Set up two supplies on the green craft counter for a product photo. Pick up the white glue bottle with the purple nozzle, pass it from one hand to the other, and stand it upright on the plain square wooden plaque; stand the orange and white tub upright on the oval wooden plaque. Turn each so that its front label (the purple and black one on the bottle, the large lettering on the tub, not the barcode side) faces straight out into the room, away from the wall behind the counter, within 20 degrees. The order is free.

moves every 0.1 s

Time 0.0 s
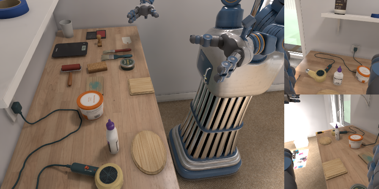C543 R497606518487507401402517514115t500428616i515570617m485570617e552542572 L539569365404507472471487595115t500572616i515429617m485429617e628507414

Li500501500m500501500
L491507501502499496500t500495500i500506500m500506500
L477519501504497489500t500488500i500512500m500512500
R500500500 L467527502506496485500t500488500i500511500m500511500
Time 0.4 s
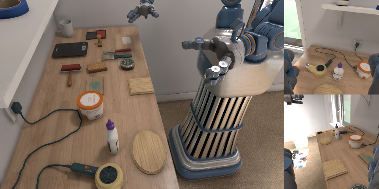C543 R497606518487507401402517514115t500428616i515570617m485570617e552542572 L532575365407518470467487593105t500565617i515438618m485438618e626507413

L464529502507496483500t500490499i500511499m500511499
L464529502506496483500t500490499i500511499m500511499
L465528503506496483500t500489500i500511500m500511500
L465528503507496483500t500488500i500512500m500512500
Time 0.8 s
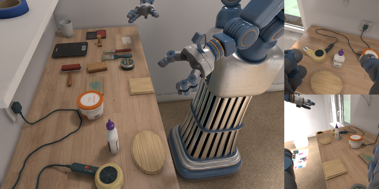C543 R497606518487507401402517514115t500428616i515570617m485570617e552542573 L516588366417544467458487590081t500553616i515450617m485450617e613510409

L465528502507496483500t500488500i500512500m500512500
L464529502507496483500t500488500i500511500m500511500
L464529503507495484500t500496500i500503500m500503500
L465529503506495484500t500486497i500511498m500511498
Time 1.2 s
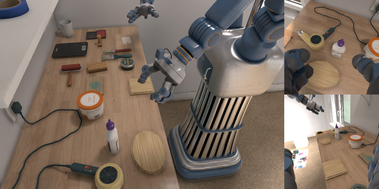C543 R497606518487507401403517514115t500428616i515570617m485570617e552542572 L500601367433567469449489586060t500542616i515459617m485459617e594515410

L465528503506496484500t500497500i500503500m500503500
L464528502506496484500t500490498i500508499m500508499
L465528501506496483500t500502501i500499501m500499501
L465529500506496484500e452545506
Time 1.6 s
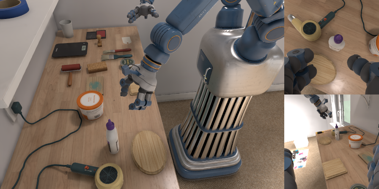C543 R497606518487507401403517514115t500428616i515570617m485570617e552542572 L483613368454585473443496582049t500536615i515465617m485465617e569528418

L465531500506496485500e456554499
L471531498505496488500
L480528497503498493500i500499500m500499500
L489518497501499497500t500501500
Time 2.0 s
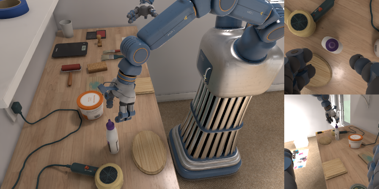C543 R496606518487507401403517514115t500428616i515570617m485570617e552542573 L472627368470592476439500579053t500538616i515463618m485463618e554550417

L496506499
hold
L501499500
hold
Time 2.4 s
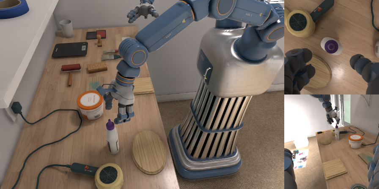C543 R497606518487507401402517514115t500428616i515570617m485570617e552542572 L472628368470592476438500579054t500539616i515462618m485462618e552553416

hold
hold
L500498500
L500498499
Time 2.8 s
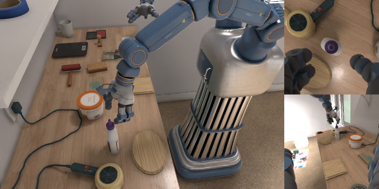C543 R497606518487507401402517514115t500428616i515570617m485570617e552542572 L471627368469592476438500579054t500539616i515462618m485462618e552553416

hold
hold
hold
L497511498t500496500i500504500m500504500
L493522495t500495500i500505500m500505500
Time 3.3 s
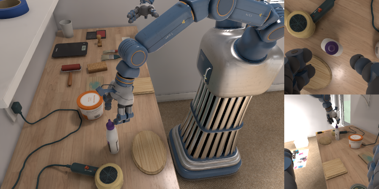C543 R497606518487507401402517514115t500428616i515570617m485570617e552542573 L471629367469592476439500579053t500538616i515463618m485463618e552555416

L492526494t500495500i500505500m500505500
L492523494t500495500i500505500m500505500
L495518495t500495500i500505500m500505500
L497512497t500495500i500506500m500506500
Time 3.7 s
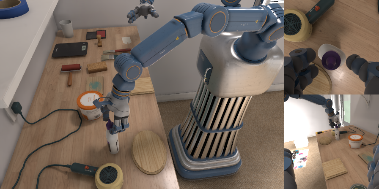C543 R496606518487507401403517514115t500428616i515570617m485570617e552542572 L467639364470592476438500579042t500533616i515468618m485468618e549567413

L498506499t500495500i500506500m500506500
Lt500495500i500506500m500506500
Lt500495500i500506500m500506500
L501499500t500495500i500506500m500506500
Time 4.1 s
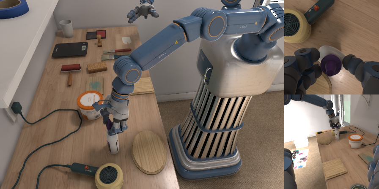C543 R496606518487507401402517514115t500428616i515570617m485570617e552542572 L467641364470592476438500579030t500527616i515475618m485475618e549570413

Lt500495500i500506500m500506500
Lt500495500i500506500m500506500
Lt500501500i500506500m500506500
Lt500499499i500502499m500502499
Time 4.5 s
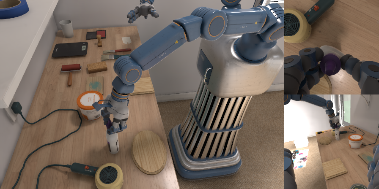C543 R496606518487507401402517514115t500428616i515570617m485570617e552542573 L467641364469592476439500579022t500524617i515480618m485480618e549570413

Lt500494497i500504497m500504497
Lt500488495i500506496m500506496
Lt500486493i500508495m500509495
L500498500t500488494m501509496
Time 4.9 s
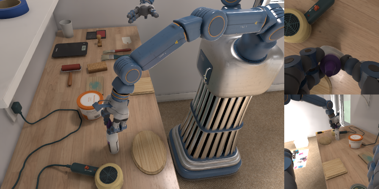C543 R496606518487507401402517514115t500428616i515570617m485570617e552542572 L467641364470592476439500579019t500522616i516481617m484480617e549570413

L500491500i499509496
L500482500
L500473500
L501470501
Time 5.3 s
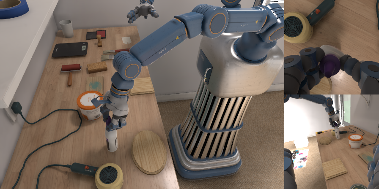C543 R496606518487507401402517514115t500428616i515570617m485570617e552542572 L467635364470592476438500579019t500522615i516481617m484480618e550566413

L501478501
hold
hold
hold
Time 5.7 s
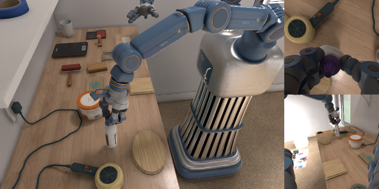C543 R496606518487507401402517514115t500428616i515570617m485570617e552542573 L467630364470592476439500579019t500522615i516481617m484480618e550563413

hold
hold
Lm503510495
hold
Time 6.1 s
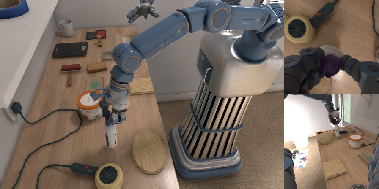C543 R496606518487507401402517514115t500428616i515570617m485570617e552542573 L467630364470592476438500579019t500522615i516481617m484480618e550564413

L501499501
hold
hold
hold
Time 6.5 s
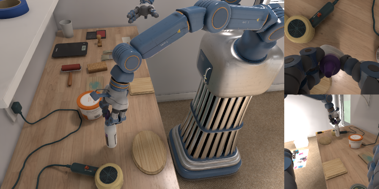C543 R496606518487507401402517514115t500428616i515570617m485570617e552542573 L467630364469592476439500579019t500522615i516481617m484480618e550563414

Rt500504500i500495500m500495500 L507496514500507500500
Rt500511500i500489500m500489500 L513495530500515499500t500490495i497508496
Rt500511500i500490500m500490500 L515492538501518499500
Rt500507502i500495501m500495501 L515493537501518500500
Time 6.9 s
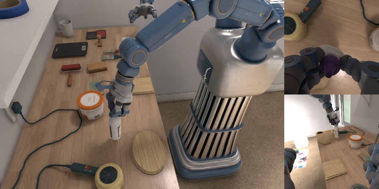C543 R496606518487507401402517514102t500437617i515561618m485561618e552542572 L471628375467593482453500589019t500522615i516481617m484480618e554550417

Rt500499499i500501499m500501499 L514495536500517500500
R500501496t500502500i500499500m500499500 L515496535500517499500
R498509484502496502500t500512501i500490501m500490501 L515495535500517499500
R496519470504491504500t500500499i500500499m500500499 L514496535501517499500
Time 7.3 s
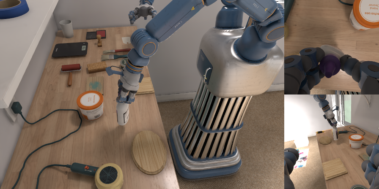C543 R496608515489508401402516512096t500441617i515559618m485559618e551543571 L478627390464593491478501598019t500522615i515481617m484480618e560538419

R494524461505489504500t500502500i500498500m500498500 L513498535501517499500
R493526457505489504500t500513500i500489500m500489500 L514499534500517499500
R494527457505489505500t500502500i500498500m500498500 L514498535500517500500
R495527458505489505500t500510500i500491500m500491500 L515498535500518500500
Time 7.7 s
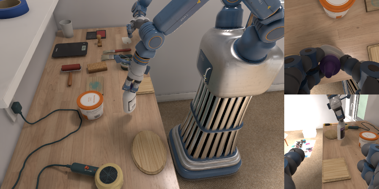C543 R493620496506515401401509495081t500449618i515552618m485552618e540554561 L483626406463593501505501600019t500522615i515481617m484481618e565531419

R494526458506489505500t500492498i500506499m500506499 L515498535500518499500
R494526457506489505500 L514499534501517499500
R494527457505489504500 L514499534501517499500
R495527457505490504500 L514499534500517499500
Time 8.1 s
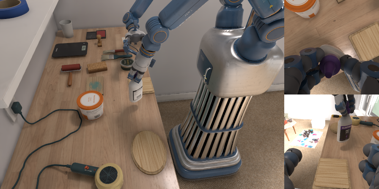C543 R490632477522524405402503478091t500443616i515556618m485556618e532566546 L490626421466593511531500595019t500522615i515481617m484481618e569527419

R497525458505491504500 L514499535500517499500
R499524460504493504500 L514498535500517500500
R503521466502496503500t500499500 L514498533500516500500
R506516474501498501500 L512499529500514499500
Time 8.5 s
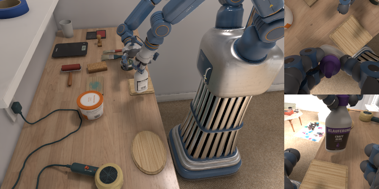C543 R489643460531530410406500467094t500441616i515558617m485558617e529579531 L496626436470594519554500584019t500522615i515481617m484481618e571525421

R505508486 L508499517500509499500m504510495
R502502496 L503498506
hold
hold
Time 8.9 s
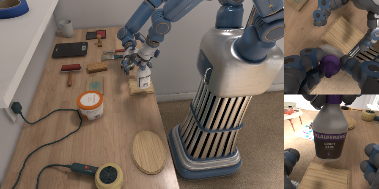C543 R490645456532531410406500467095t500440616i515558617m485558617e529580529 L497626440473594521561500579019t500522615i515481617m484481618e571525421

hold
hold
hold
R501499501
L501499500
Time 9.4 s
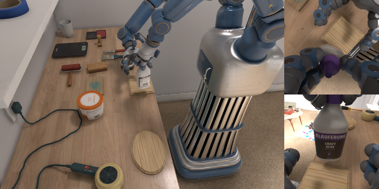C543 R490645456532531410406500467095t500440616i515558617m485558617e529580529 L497626440473594521561500579019t500522615i515481617m485481618e571525421

hold
hold
R506503488500500499500t500506500i500495500m500495500e501500490
R510507477
R511509473500500499500
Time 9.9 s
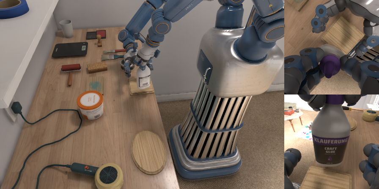C543 R492646452532530410406501467089t500444616i515555617m485555617e530581525 L497626441473594521561500579019t500522615i515481617m485481618e571525421

R510508476500500499500t500505500i500495500m500495500
R508506482t500505500i500495500m500495500
R505503488t500505500i500495500m500495500
R503501494t500505500i500495500m500495500
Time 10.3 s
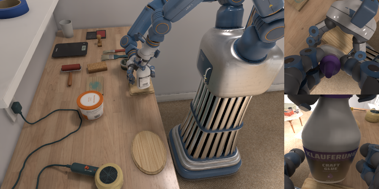C543 R496649443533530410406502466078t500449616i515550617m485550617e530583521 L497626440473594521561500579019t500522615i515481617m485481618e571525421

Rt500505500i500495500m500495500
Rt500505500i500495500m500495500
Rt500505500i500495500m500495500
Rt500505500i500495500m500495500
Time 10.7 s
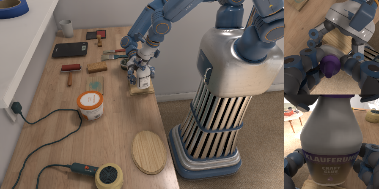C543 R496649443532530410406502467068t500454616i515545617m485545617e530583521 L497626440473594521561500579019t500522615i515481617m485481618e571525421

Rt500505500i500495500m500495500
Rt500500501i500495500m500495500
Rt500499500i500495500m500499500
Ri500495500
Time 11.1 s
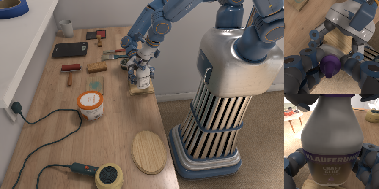C543 R496649443532530410406502467063t500456616i515540617m485542618e530583521 L497626440473594521561500579019t500522615i515481617m485481618e571525421

Rt500506499i500498500m500497500 Li496508496m504510494
Rt500511498i500495499m500493499
Rt500514497i500492498m500490498
hold
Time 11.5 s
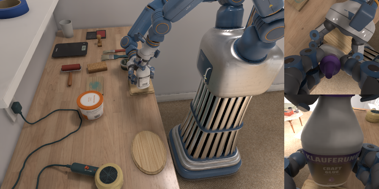C543 R496649443532530410406502467060t500458615i515539617m485541617e530583521 L497626440473594521561500579019t500522615i515481617m485481617e571525421

Rt500513498i500490498m500489498
Rt500512498 L501500500t500493497i498506497m502508496
Lt500498499i499502499m501503499
Lt500501500i500499500m500499500
Lt500501500i500498500m500498500
Lt500502500i500498500m500498500
Lt500502500i499497500m500498500
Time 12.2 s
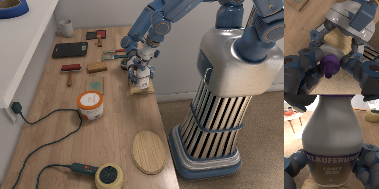C543 R496649443532530410406502467058t500459616i515539617m484540617e530583521 L497626440473594521561500579023t500524616i516479617m484478618e571525421

Lt500506500i499493500m501493500
Lt500507500i499490500m501492500
Lt500505500i500493500
Lt500503500m500496500
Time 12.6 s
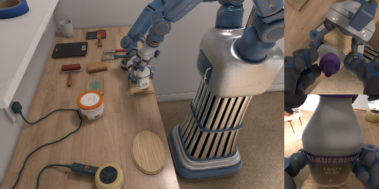C543 R496649443532530410406502467058t500459616i515539617m484540617e530583521 L497626440473594521561500579037t500530616i515471617m485471618e571525421

hold
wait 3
L505482496t500506500i500495500m500494500
L508467492500500501500t500511500i500489500m500489500
Re498503508 L507475494t500516500i500484500m500484500
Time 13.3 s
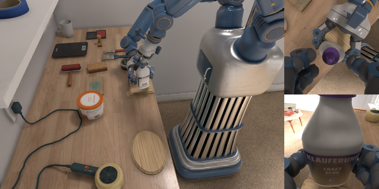C543 R496649443532530410406502467058t500459616i515539617m484540617e530583521 L499619439472594521561500579046t500535616i515467617m485467618e575521420

R502499500e498508517 L504491499t500518500i500481500m500481500e505497498
Re498512520 L500499501t500519500i500480500m500480500e501500497
Re499513520 Lt500520500i500480500m500480500
Re499515517 Lt500520500i500480500m500482500
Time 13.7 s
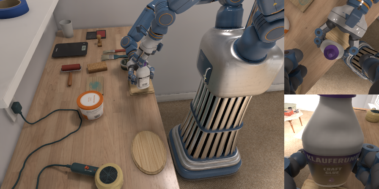C543 R496650443532530410406502467058t500459616i515539617m484540617e529588529 L499617438472594521561500579087t500556617i515446618m485446618e577520419

Re501515517 Lt500516499i500486500m500487500
Re501517515 Li500490499m500490499
Re502518514 Li500495499m500494499
Re503518512
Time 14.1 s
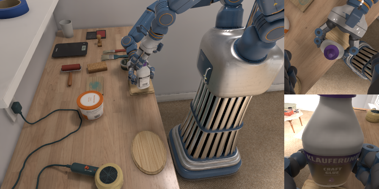C543 R496649443532530410406502467058t500459616i515539617m484540617e530596535 L499617438472594521561500579115t500571616i515431618m485431618e577520419

Re504518511
Re504520509
R501499500e505521508 L501500500
Re506521506
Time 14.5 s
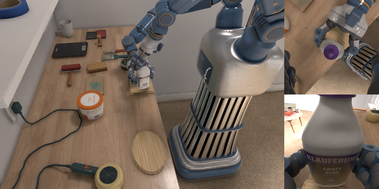C543 R496649443532530410406502467058t500459616i515539617m484540617e532604539 L500617438472594521561500579115t500572615i515429617m485430617e577521419

Re506521504
Re507521502
Re508522501
Re508521498
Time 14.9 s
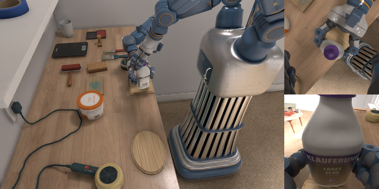C543 R496649443532530410406502467058t500459616i515539617m484540617e535614540 L499617438472594521561500579115t500572615i515429617m485430617e577520419

R500500502501504500500e509519508 L498492495502498503500
R500500504501512500500 L492479485505495508500
R501499506500517501500 L486476479508493512500
R502498507500518501500 L481484479509492513500
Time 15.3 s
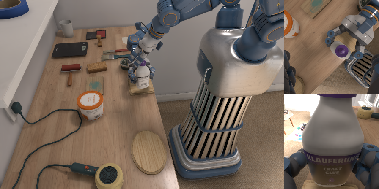C543 R496650444518531407402502482058t500459616i515539617m484540617e539620549 L496611433461589525555501583115t500572615i515429617m485430617e581520414

R501499507500519500500 L477497479508491514500
R500501506500519500500 L474507479508490515500
R500500506500518501500 L474515479508491515500
R501499506500518501500i502490498m501490498 L474523478507491515500
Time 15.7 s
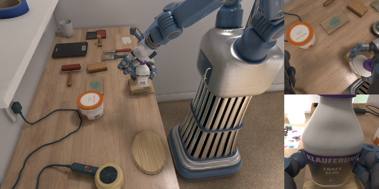C543 R496650447491532406400501510058t500459616i515539617m484540617e542617562 L485613424440575529543500590115t500572615i515429617m485430617e581528402

R501500506500518501500 L475531478506490515500
R500500505499518500500 L475537479506490515500
R500499505499519500500 L476542480505491514500
R500499506500519501500 L479545482504492513500
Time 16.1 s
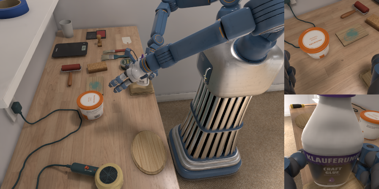C543 R497650449465531411407501537058t500459616i515539617m485540617e537599563 L474629414422558524530500595115t500572616i515429617m485430617e578554383

R499499507500519501500 L481546484503493512500
R499500507500519501500 L482546486502493512500
R499501506501519501500 L483544488502494511500
R499501505501519500500 L485539490502495509500
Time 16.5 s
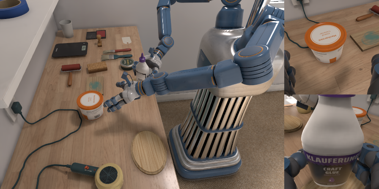C543 R496651452441531425422500562058t500459616i515539617m485540617e533590556 L465649407411543518520501598115t500572616i515429617m485430617e579590376

R500500505500518500500 L491527493502496507500
R500500505500518500500 L497512498
R500501505500519500500
R501501505500519501500 L500500502
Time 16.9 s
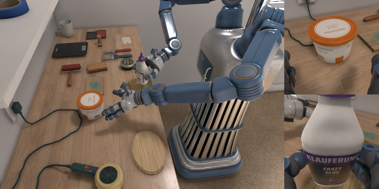C543 R496652454423531445442500581058t500459616i515539617m485540617e531592549 L463656405408537515516500599115t500572616i515429617m485430617e580603378

R501501505500518501500
R500501504500519500500
R500501505500519500500
R500503505500519500500
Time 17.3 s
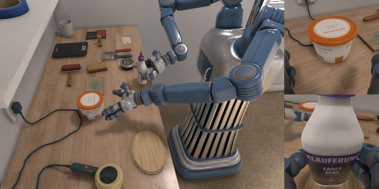C543 R496653457410531469467500594058t500459616i515539617m485540617e531599540 L463656405408537515516500599115t500572616i515429617m485430617e580604378

R500507504500516501500
R501512503500513501500
R501514502499508500500
R500513501500503500500
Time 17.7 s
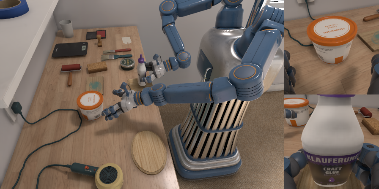C543 R496658458406531487486500599058t500459616i515539617m485540617e532607533 L463656405408537515516500599115t500572616i515429617m485430617e580604378

R500508501500501500500
R501503500
hold
hold
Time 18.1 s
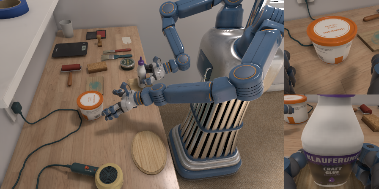C543 R496660458406531488487500599058t500459616i515539617m485540617e533608532 L463656405408537515516500599115t500572616i515429617m485430617e580604378

Rt500509499i500493499m501492499 L487509503501501504500
Rt500503500i500497500m500497500 L474518504501502508500
Rt500499500i500501500m500501500 L470522504501502509500
Rt500499500i500501500m500501500 L470519503501501508500
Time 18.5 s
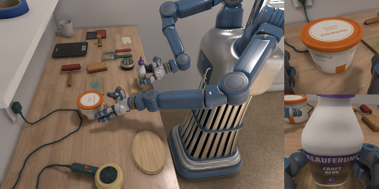C543 R496660458406531488487500599061t500457616i515540618m484541617e533608532 L453662407406529518519500598115t500572616i515429617m485430617e577621388

Rt500499500i500502500m500502500 L475515504501501505500
Rt500498500i501502500m500502500 L480511504500501502500
Rt500495500i501506500m500506500 L483506503500501501500
Rt500488500i500512500m500511500 L486504503500501500500
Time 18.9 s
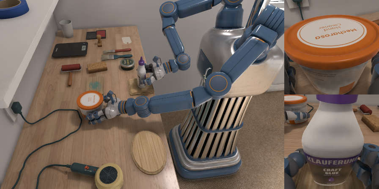C543 R496660458406531488487500599066t500455616i516543618m484544617e533608532 L443667408405524520521500598115t500572616i515429617m485430617e568629404

Rt500487500i500513500m500512500 L493502502
Rt500491500
hold
hold
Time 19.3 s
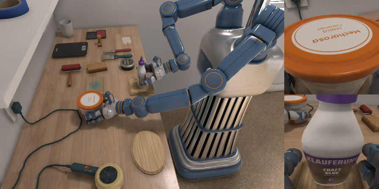C543 R496660458406531488487500599088t500444616i515554618m484554618e533608532 L442668409405524521522500598115t500572616i515429617m485430617e566629407

hold
hold
L500500500
hold
L500500501
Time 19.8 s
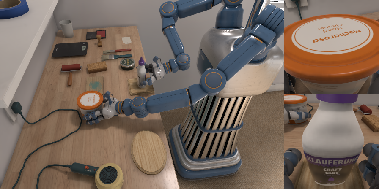C543 R496660458406531488487500599090t500443616i515555618m484555618e533608532 L441668409405524521522500598115t500572616i515429617m485430617e565629407

hold
L500499500
hold
R506497501 Lt500495500i500505500m500505500
R517494503 Lt500494500
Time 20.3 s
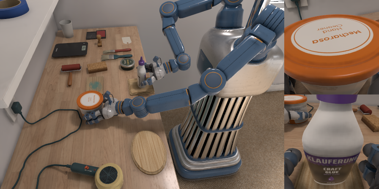C543 R497660458406531488487500599090t500443616i515555618m484555618e533608532 L441668409405524521522500598115t500571616i515431617m485431618e565629407

R527488506500499499500 Lt500495500i500505500
R534480508501497497500 Lt500495500i500504500m500504500
R534473512502495494500 Lt500495500i500505500m500504500
R531467515502493492500 Lt500495500m500504500
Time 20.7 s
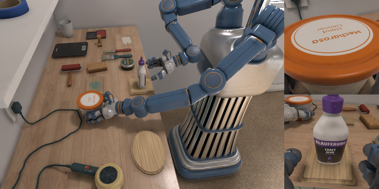C543 R510652462408536484482500598090t500443616i515555618m484555618e532604537 L441668409405524521522500598105t500564616i515437618m485437618e565629407

R526464518502492490500 Lt500501500i500504500m500504500
R520463522502492490500 Li500504499m500504499
R506470527502493492500 Li500504499m500504499
R487481533e510472551 Li500501500m500504500
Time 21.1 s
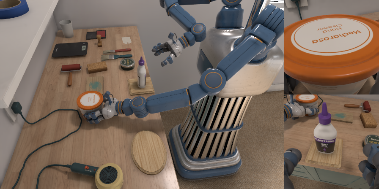C543 R518637471416549475471500596090t500443616i515555618m484555618e532590552 L441668409405524521521500598101t500565616i515441617m485442617e565629407

R475490534500499498500e515479549 Li500499500m500505500
R473495531e516482542 Lm500505500
R480496522e512486527 Lm500505500
Re506495512 Lt500488503i500510502m500508501e500501502
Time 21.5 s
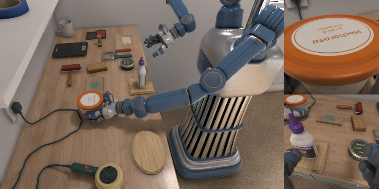C543 R508634484418550474470500595090t500443616i515555618m484555617e538582570 L441668409405524521521500598100t500565616i515441617m485445617e565628408

R499499502 Lt500474503i500521501m500518500
Lt500464500i500528499m501526498
R500499500 Li500528498m500527497
Lt500467498m500527497
L500498500
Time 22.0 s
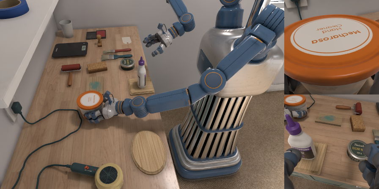C543 R508634485417550474470500595090t500443616i515555618m484555618e538581571 L441668409405524521522500598094t500561617i515443618m485446617e565629408

L500495500m500528497
L500490499
L500485499
L501482501
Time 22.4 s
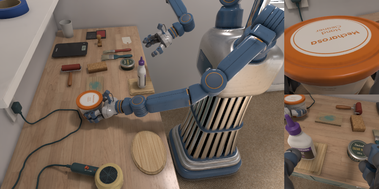C543 R507634484418550474470500595090t500443616i515555618m484555618e538582571 L441665409405525521521500598094t500561617i513443618m482446617e566628405

L502480501m504527497
L502482500
hold
L501495501
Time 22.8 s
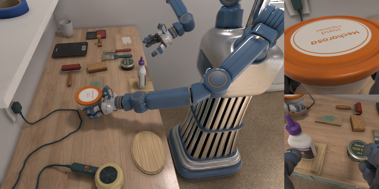C543 R507634484418550474470500595090t500443616i515555618m484555618e538581571 L441660409405525521521500598094t500561616i513443618m483446617e567624400

hold
hold
hold
hold
R502499500 L503496500i503528498m504527497
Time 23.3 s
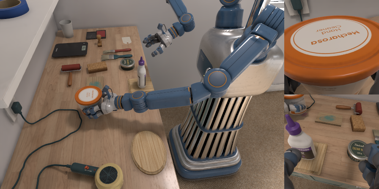C543 R507634484418550474470500595090t500443616i515555618m484555618e538581571 L441660409405525521521500598094t500561616i513443618m483446617e567624400

hold
hold
L501497500501500501500
hold
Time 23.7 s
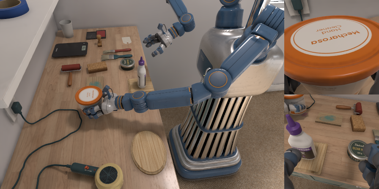C543 R508634484418550474470500595090t500443616i515555618m484555617e538582570 L441660409405524521521500598094t500561616i514443618m483446617e567624400

L503496500500499501500
L510494494500492501500
L519494488500485501500
L524494486500483500500
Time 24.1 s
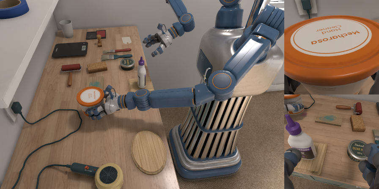C543 R507634484418550474470500595090t500443616i515555618m484555618e538582570 L445659406403524509510500600094t500561616i514443618m483446617e572623394

L524495486500483500500
L522495486500482500500
L522495486500482500500
L522495486500482501500
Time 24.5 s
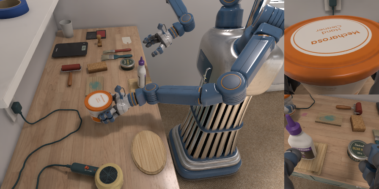C543 R507634484418550474470500595090t500443616i515555618m484555618e538582570 L455658400405525483482500598094t500561616i514443618m483446617e577619387

L522496485500482501500i503528498m505527497
L521496486500482501500
L520496486500482501500
L520496486500482501500
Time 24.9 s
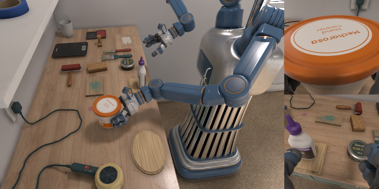C543 R508634484418550474470500595090t500443616i515555618m484555618e538582570 L464658393413525458456499590094t500561616i515443618m484446617e580622386

L521495485499482500500
L521496485499482500500
L520496486499482501500
L520496486500481501500
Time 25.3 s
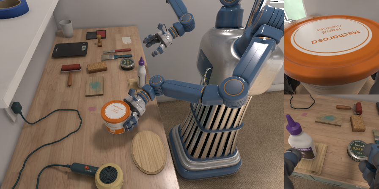C543 R508634484417550474470500595090t500443616i515555618m484555618e538582570 L473658386428525435433500575094t500561616i515443618m484446617e580625388

L520496485500481501500e493503507
L519496485499482501500e491498505
L520497485499482500500e491499506
L520496485499482500500
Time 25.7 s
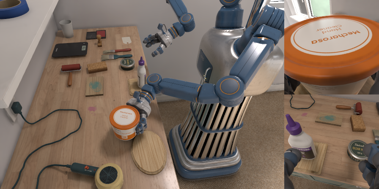C543 R508634484418550474470500595090t500443616i515555618m484555618e538582570 L482658379449525418415500553094t500561616i515443618m484446617e577626391

L520497485499482501500
L520498485500482501500
L520498485500482500500
L520499485499482500500
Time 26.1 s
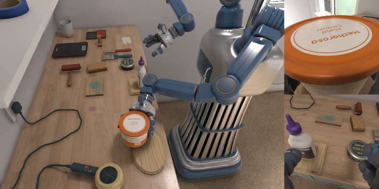C543 R508634484417550474470500595090t500443616i515555618m484555618e538582570 L490658372473525407404500528094t500561616i515443618m484446617e575627394

L520499485499482500500
L520499485500482500500
L519500485500482501500
L516504488499485500500
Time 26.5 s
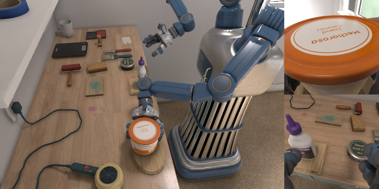C543 R508634484417550474470500595090t500443616i515555618m484555618e538582570 L498659365500525403400500500094t500561616i515443618m484446617e572627398

L512507493499490500500
L507509497500495500500
L503507499
L501503501
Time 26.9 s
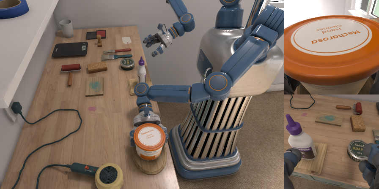C543 R508634484418550474470500595090t500443616i515555618m484555618e538582570 L502664362509525404400500490094t500561616i515443618m484446617e570629401

hold
hold
hold
L501500500t499475501i502521500m502521499
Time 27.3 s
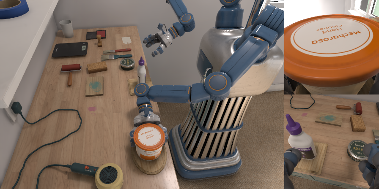C543 R508634484417550474470500595090t500443616i515555618m484555618e538582570 L501664363509525404400500491094t500561616i516443618m485446617e570629401

Lt500492502i501507501m501507501
Lt500501500i499500500m499500500
Lt500501500i500499500m500499500
Lt500501500i500498500m500498500
Lt500501500i500498500m500498500
Lt500505500i500493500m500493500
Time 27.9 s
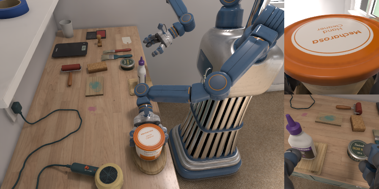C543 R508634484417550474470500595090t500443616i515555618m484555618e538582570 L501664363509525404400500491100t500565616i516441618m485444618e570629401

Lt500507500i500490500m500486500
Lt500507499i500491500m500488500
Lt500503500m500492500
Lt500501500i500498500
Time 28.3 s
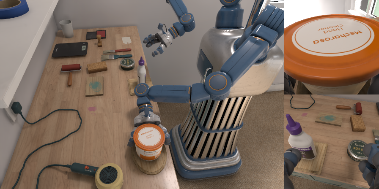C543 R508634484417550474470500595090t500443616i515555618m484555618e538582570 L502664363509525404400500491115t500572615i516430617m485430618e570629401

Lm500499500
L500499501500501500500
L501498505499505500500
L503498509499511500500
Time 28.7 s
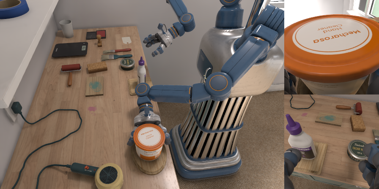C543 R508634485417550474470500595090t500443616i515555618m484555618e538582570 L502664364506524403400500494115t500572616i516430617m485429618e571629400

L504498508500516500500e527507479
L505499504500518500500
L505499501500518500500
L505500500500518500500
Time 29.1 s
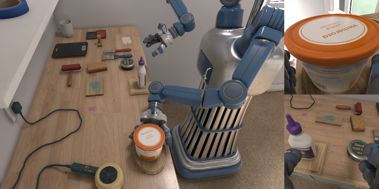C543 R508634484417550474470500595090t500443616i515555618m484555617e538582570 L504663366481524405402500520115t500572616i516430617m485429618e584631390

L505500499500519500500
L505500498500519500500
L505499498500519500500
L505499497500518500500
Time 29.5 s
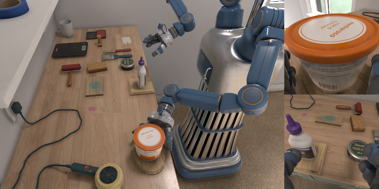C543 R508634484417550474470500595090t500443616i515555618m484555617e538582570 L506663365454524414412500547115t500572616i516430617m485429618e597627380

L505500497500518500500
L504500497500519500500e530486484
L503499496500519500500
L502499495500519501500
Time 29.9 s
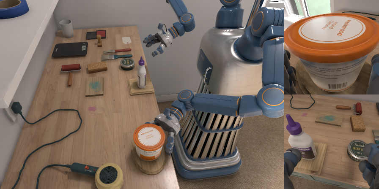C543 R508634484417550474470500595090t500443616i515555618m484555618e538581570 L507663364432524431428500570115t500572616i516430617m485429618e610620372

L499500494500519500500
L496501493500519500500
L495501492500519500500
L495500493500517500500
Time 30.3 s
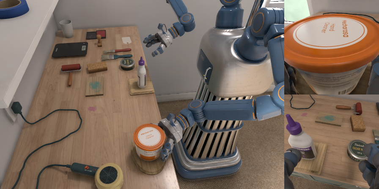C543 R508634484417550474470500595090t500443616i515555618m484555618e538582570 L506664361415524453451500587115t500572616i516430617m485429618e617613368

L497500495500511500500
hold
hold
hold
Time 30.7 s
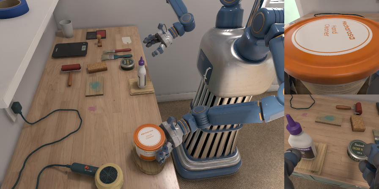C543 R508634484417550474470500595090t500443616i515555618m484555618e538582570 L505664360411524461460500592115t500572616i516430617m485429618e619611367

hold
hold
L500501501
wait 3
Lt500495501i500505500m500505500
Lt500495500
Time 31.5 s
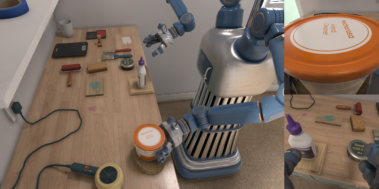C543 R508634484417550474470500595090t500443616i515555618m484555618e538582570 L505664360411524461460500592115t500571616i516431618m485431618e619611367

Lt500495500
Lt500496499i500504499m500503499
Lt500496499i500504499m500503499
Lt500496500i500504500m500504500
Lt500495500i500505500m500504500
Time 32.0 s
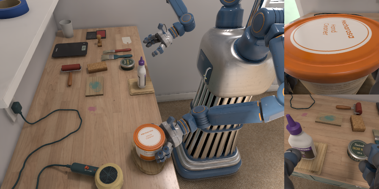C543 R508634484417550474470500595090t500443616i515555618m484555618e538582570 L505664360411524461460500592103t500563616i516439617m485438618e619611367

Lt500495500i500505500m500504500
Lt500500501i500502500m500504500
Lt500501500i499500500m500504500
Lm500504500
Lm500504500
Lm500505500
Lt500493501i500506501
Lt500480502i500516502m500514501
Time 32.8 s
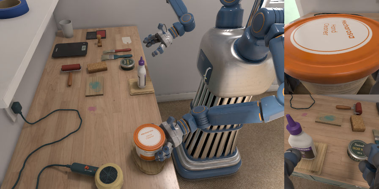C543 R508634484417550474470500595090t500443616i515555618m484555618e538582570 L505664360411524461460500592097t500562616i515441617m485444617e619611367

Lt500468500i500526501m500523500
Lt500466498i500528499m500526498
Lt500466497i500529499m500528498
L500497500
L500492501500498500500
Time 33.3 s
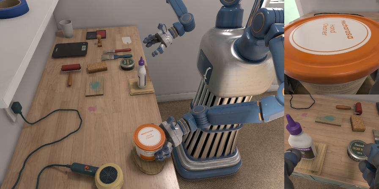C543 R508634484417550474470500595090t500443616i515555618m484555618e538582570 L505664360411524461460500592094t500559616i514441618m484445618e619611367

L499489502500494500500
L498489503500488501500
L499492504500484501500i503529499m503527498
L500494504500482500500
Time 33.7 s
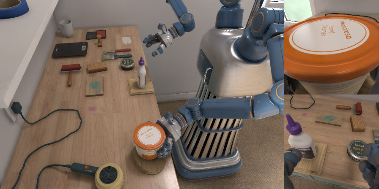C543 R508634484417550474470500595090t500443616i515555618m484555618e538581570 L505662361421525444443500582094t500559616i513441618m483445618e614612368

L499495503500482500500e481517509
L499496502499483501500e480519511
L500496502499482501500
L499496502500482501500i504529498m504527497
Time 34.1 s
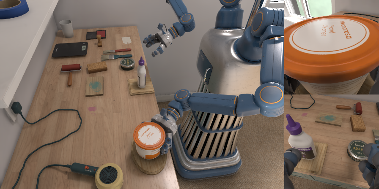C543 R508634484417550474470500595090t500443616i515555618m484555618e538582570 L504661362439525425422500563094t500559616i513441618m483445618e605619372

L499497502500483501500
L499497502499483500500
L499497502499482500500
L499497502499482501500
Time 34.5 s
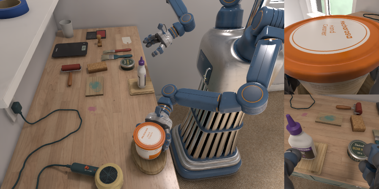C543 R508634484417550474470500595090t500443616i515555618m484555618e538582570 L503661362461525411408500540094t500559616i514441617m484445618e594624379

L499497502500482501500
L499497502500483500500
L499497502499483500500
L499497502499483500500
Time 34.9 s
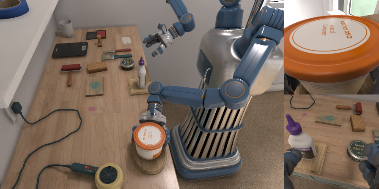C543 R508634484417550474470500595090t500443616i515555618m484555618e538582570 L502661362486525404401500514094t500559616i514441617m484445618e582627388

L498497501499483500500
L498499501500483500500
L499502502500486501500
L501506502499493500500
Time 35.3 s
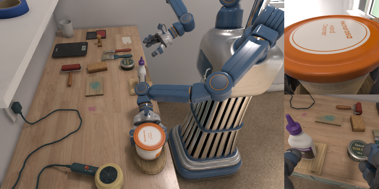C543 R508634484418550474470500595090t500443616i515555618m484555617e538582570 L501663363509525404400500491094t500559616i514441617m484445618e570627399

L501505501499498500500
L501501501
hold
hold
L501500500t500474499i502522500m502521499
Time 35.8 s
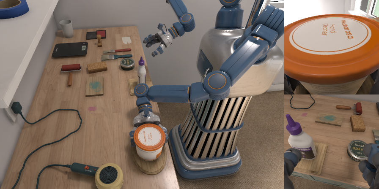C543 R508634484417550474470500595090t500443616i515555618m484555618e538582570 L501664363509524403400500491094t500559616i515441617m485445618e569628401

Lt500491501i501508501m500507501
Lt500501500i499500500m499500500
Lt500501500i500499500m500499500
Lt500501500i500498500m500498500
Lt500501500i500498500m500498500
Lt500505500i500495500m500493500
Lt500510500i500493501m500490501
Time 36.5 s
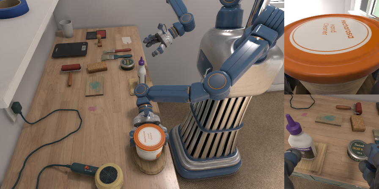C543 R508634484417550474470500595090t500443616i515555618m484555618e538582570 L501664363509524403400500491105t500565616i515436617m485439618e569628401

Lt500508500
Li500495500m500493500
Lm500496499
hold
L500499502
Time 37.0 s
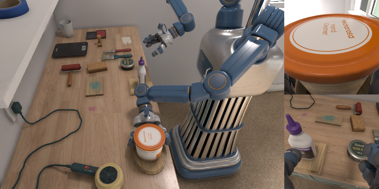C543 R508634484417550474470500595090t500443616i515555618m484555618e538582570 L501664363509524403400500491115t500571616i515430617m485430617e569628401

L501498510500503500500
L502495519501507500500e511507494
L505490525502510500500e517506488
L507485527504512499500
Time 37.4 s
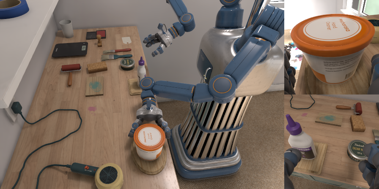C543 R508634484417550474470500595090t500443616i515555618m484555618e538581570 L503661372498527404400500503115t500571616i515430617m485429617e573629398

R501500500 L511480523507513498500
L513477517509513498500
L513475513509513498500
L513475513510512498500
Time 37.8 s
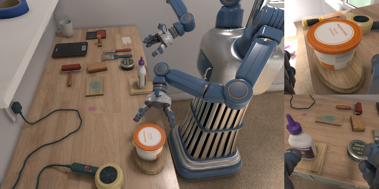C543 R508634484417550474470500595090t500443616i515555618m484555617e538582570 L508651379480539410403502523115t500571616i515430617m485429617e583627387

L514475513510512498500
L514475513510512497500
L513476512510512497500
L512477511509511498500e516495489
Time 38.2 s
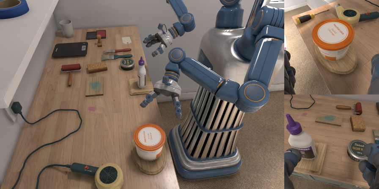C543 R508634484417550474470500595090t500443616i515555618m484555618e538582570 L514640385466553423409501541115t500571616i515430617m485429617e592623380

L507486507505507499500e510499494
L502495503
hold
L500500500500500500500
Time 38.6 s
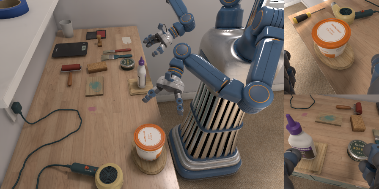C543 R508634484417550474470500595090t500443616i515555618m484555618e538582570 L515638386463556426410500545115t500571616i515430617m485429617e594622378

hold
hold
hold
hold
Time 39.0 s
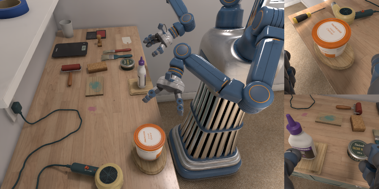C543 R508634484417550474470500595090t500443616i515555618m484555618e538582570 L515638386463556426411500545115t500571616i515430617m485429617e594622378

hold
hold
hold
hold
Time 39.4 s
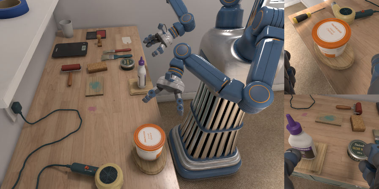C543 R508634484417550474470500595090t500443616i515555618m484555618e538582570 L515638386463556426410500545115t500571616i515430617m485429617e594622378

hold
hold
hold
hold
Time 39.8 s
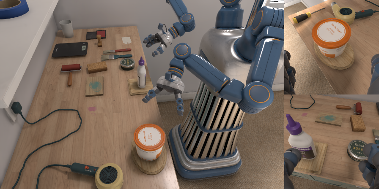C543 R508634484417550474470500595090t500443616i515555618m484555618e538582570 L515638386463556426410500545115t500571616i515430617m485429617e594622378

done
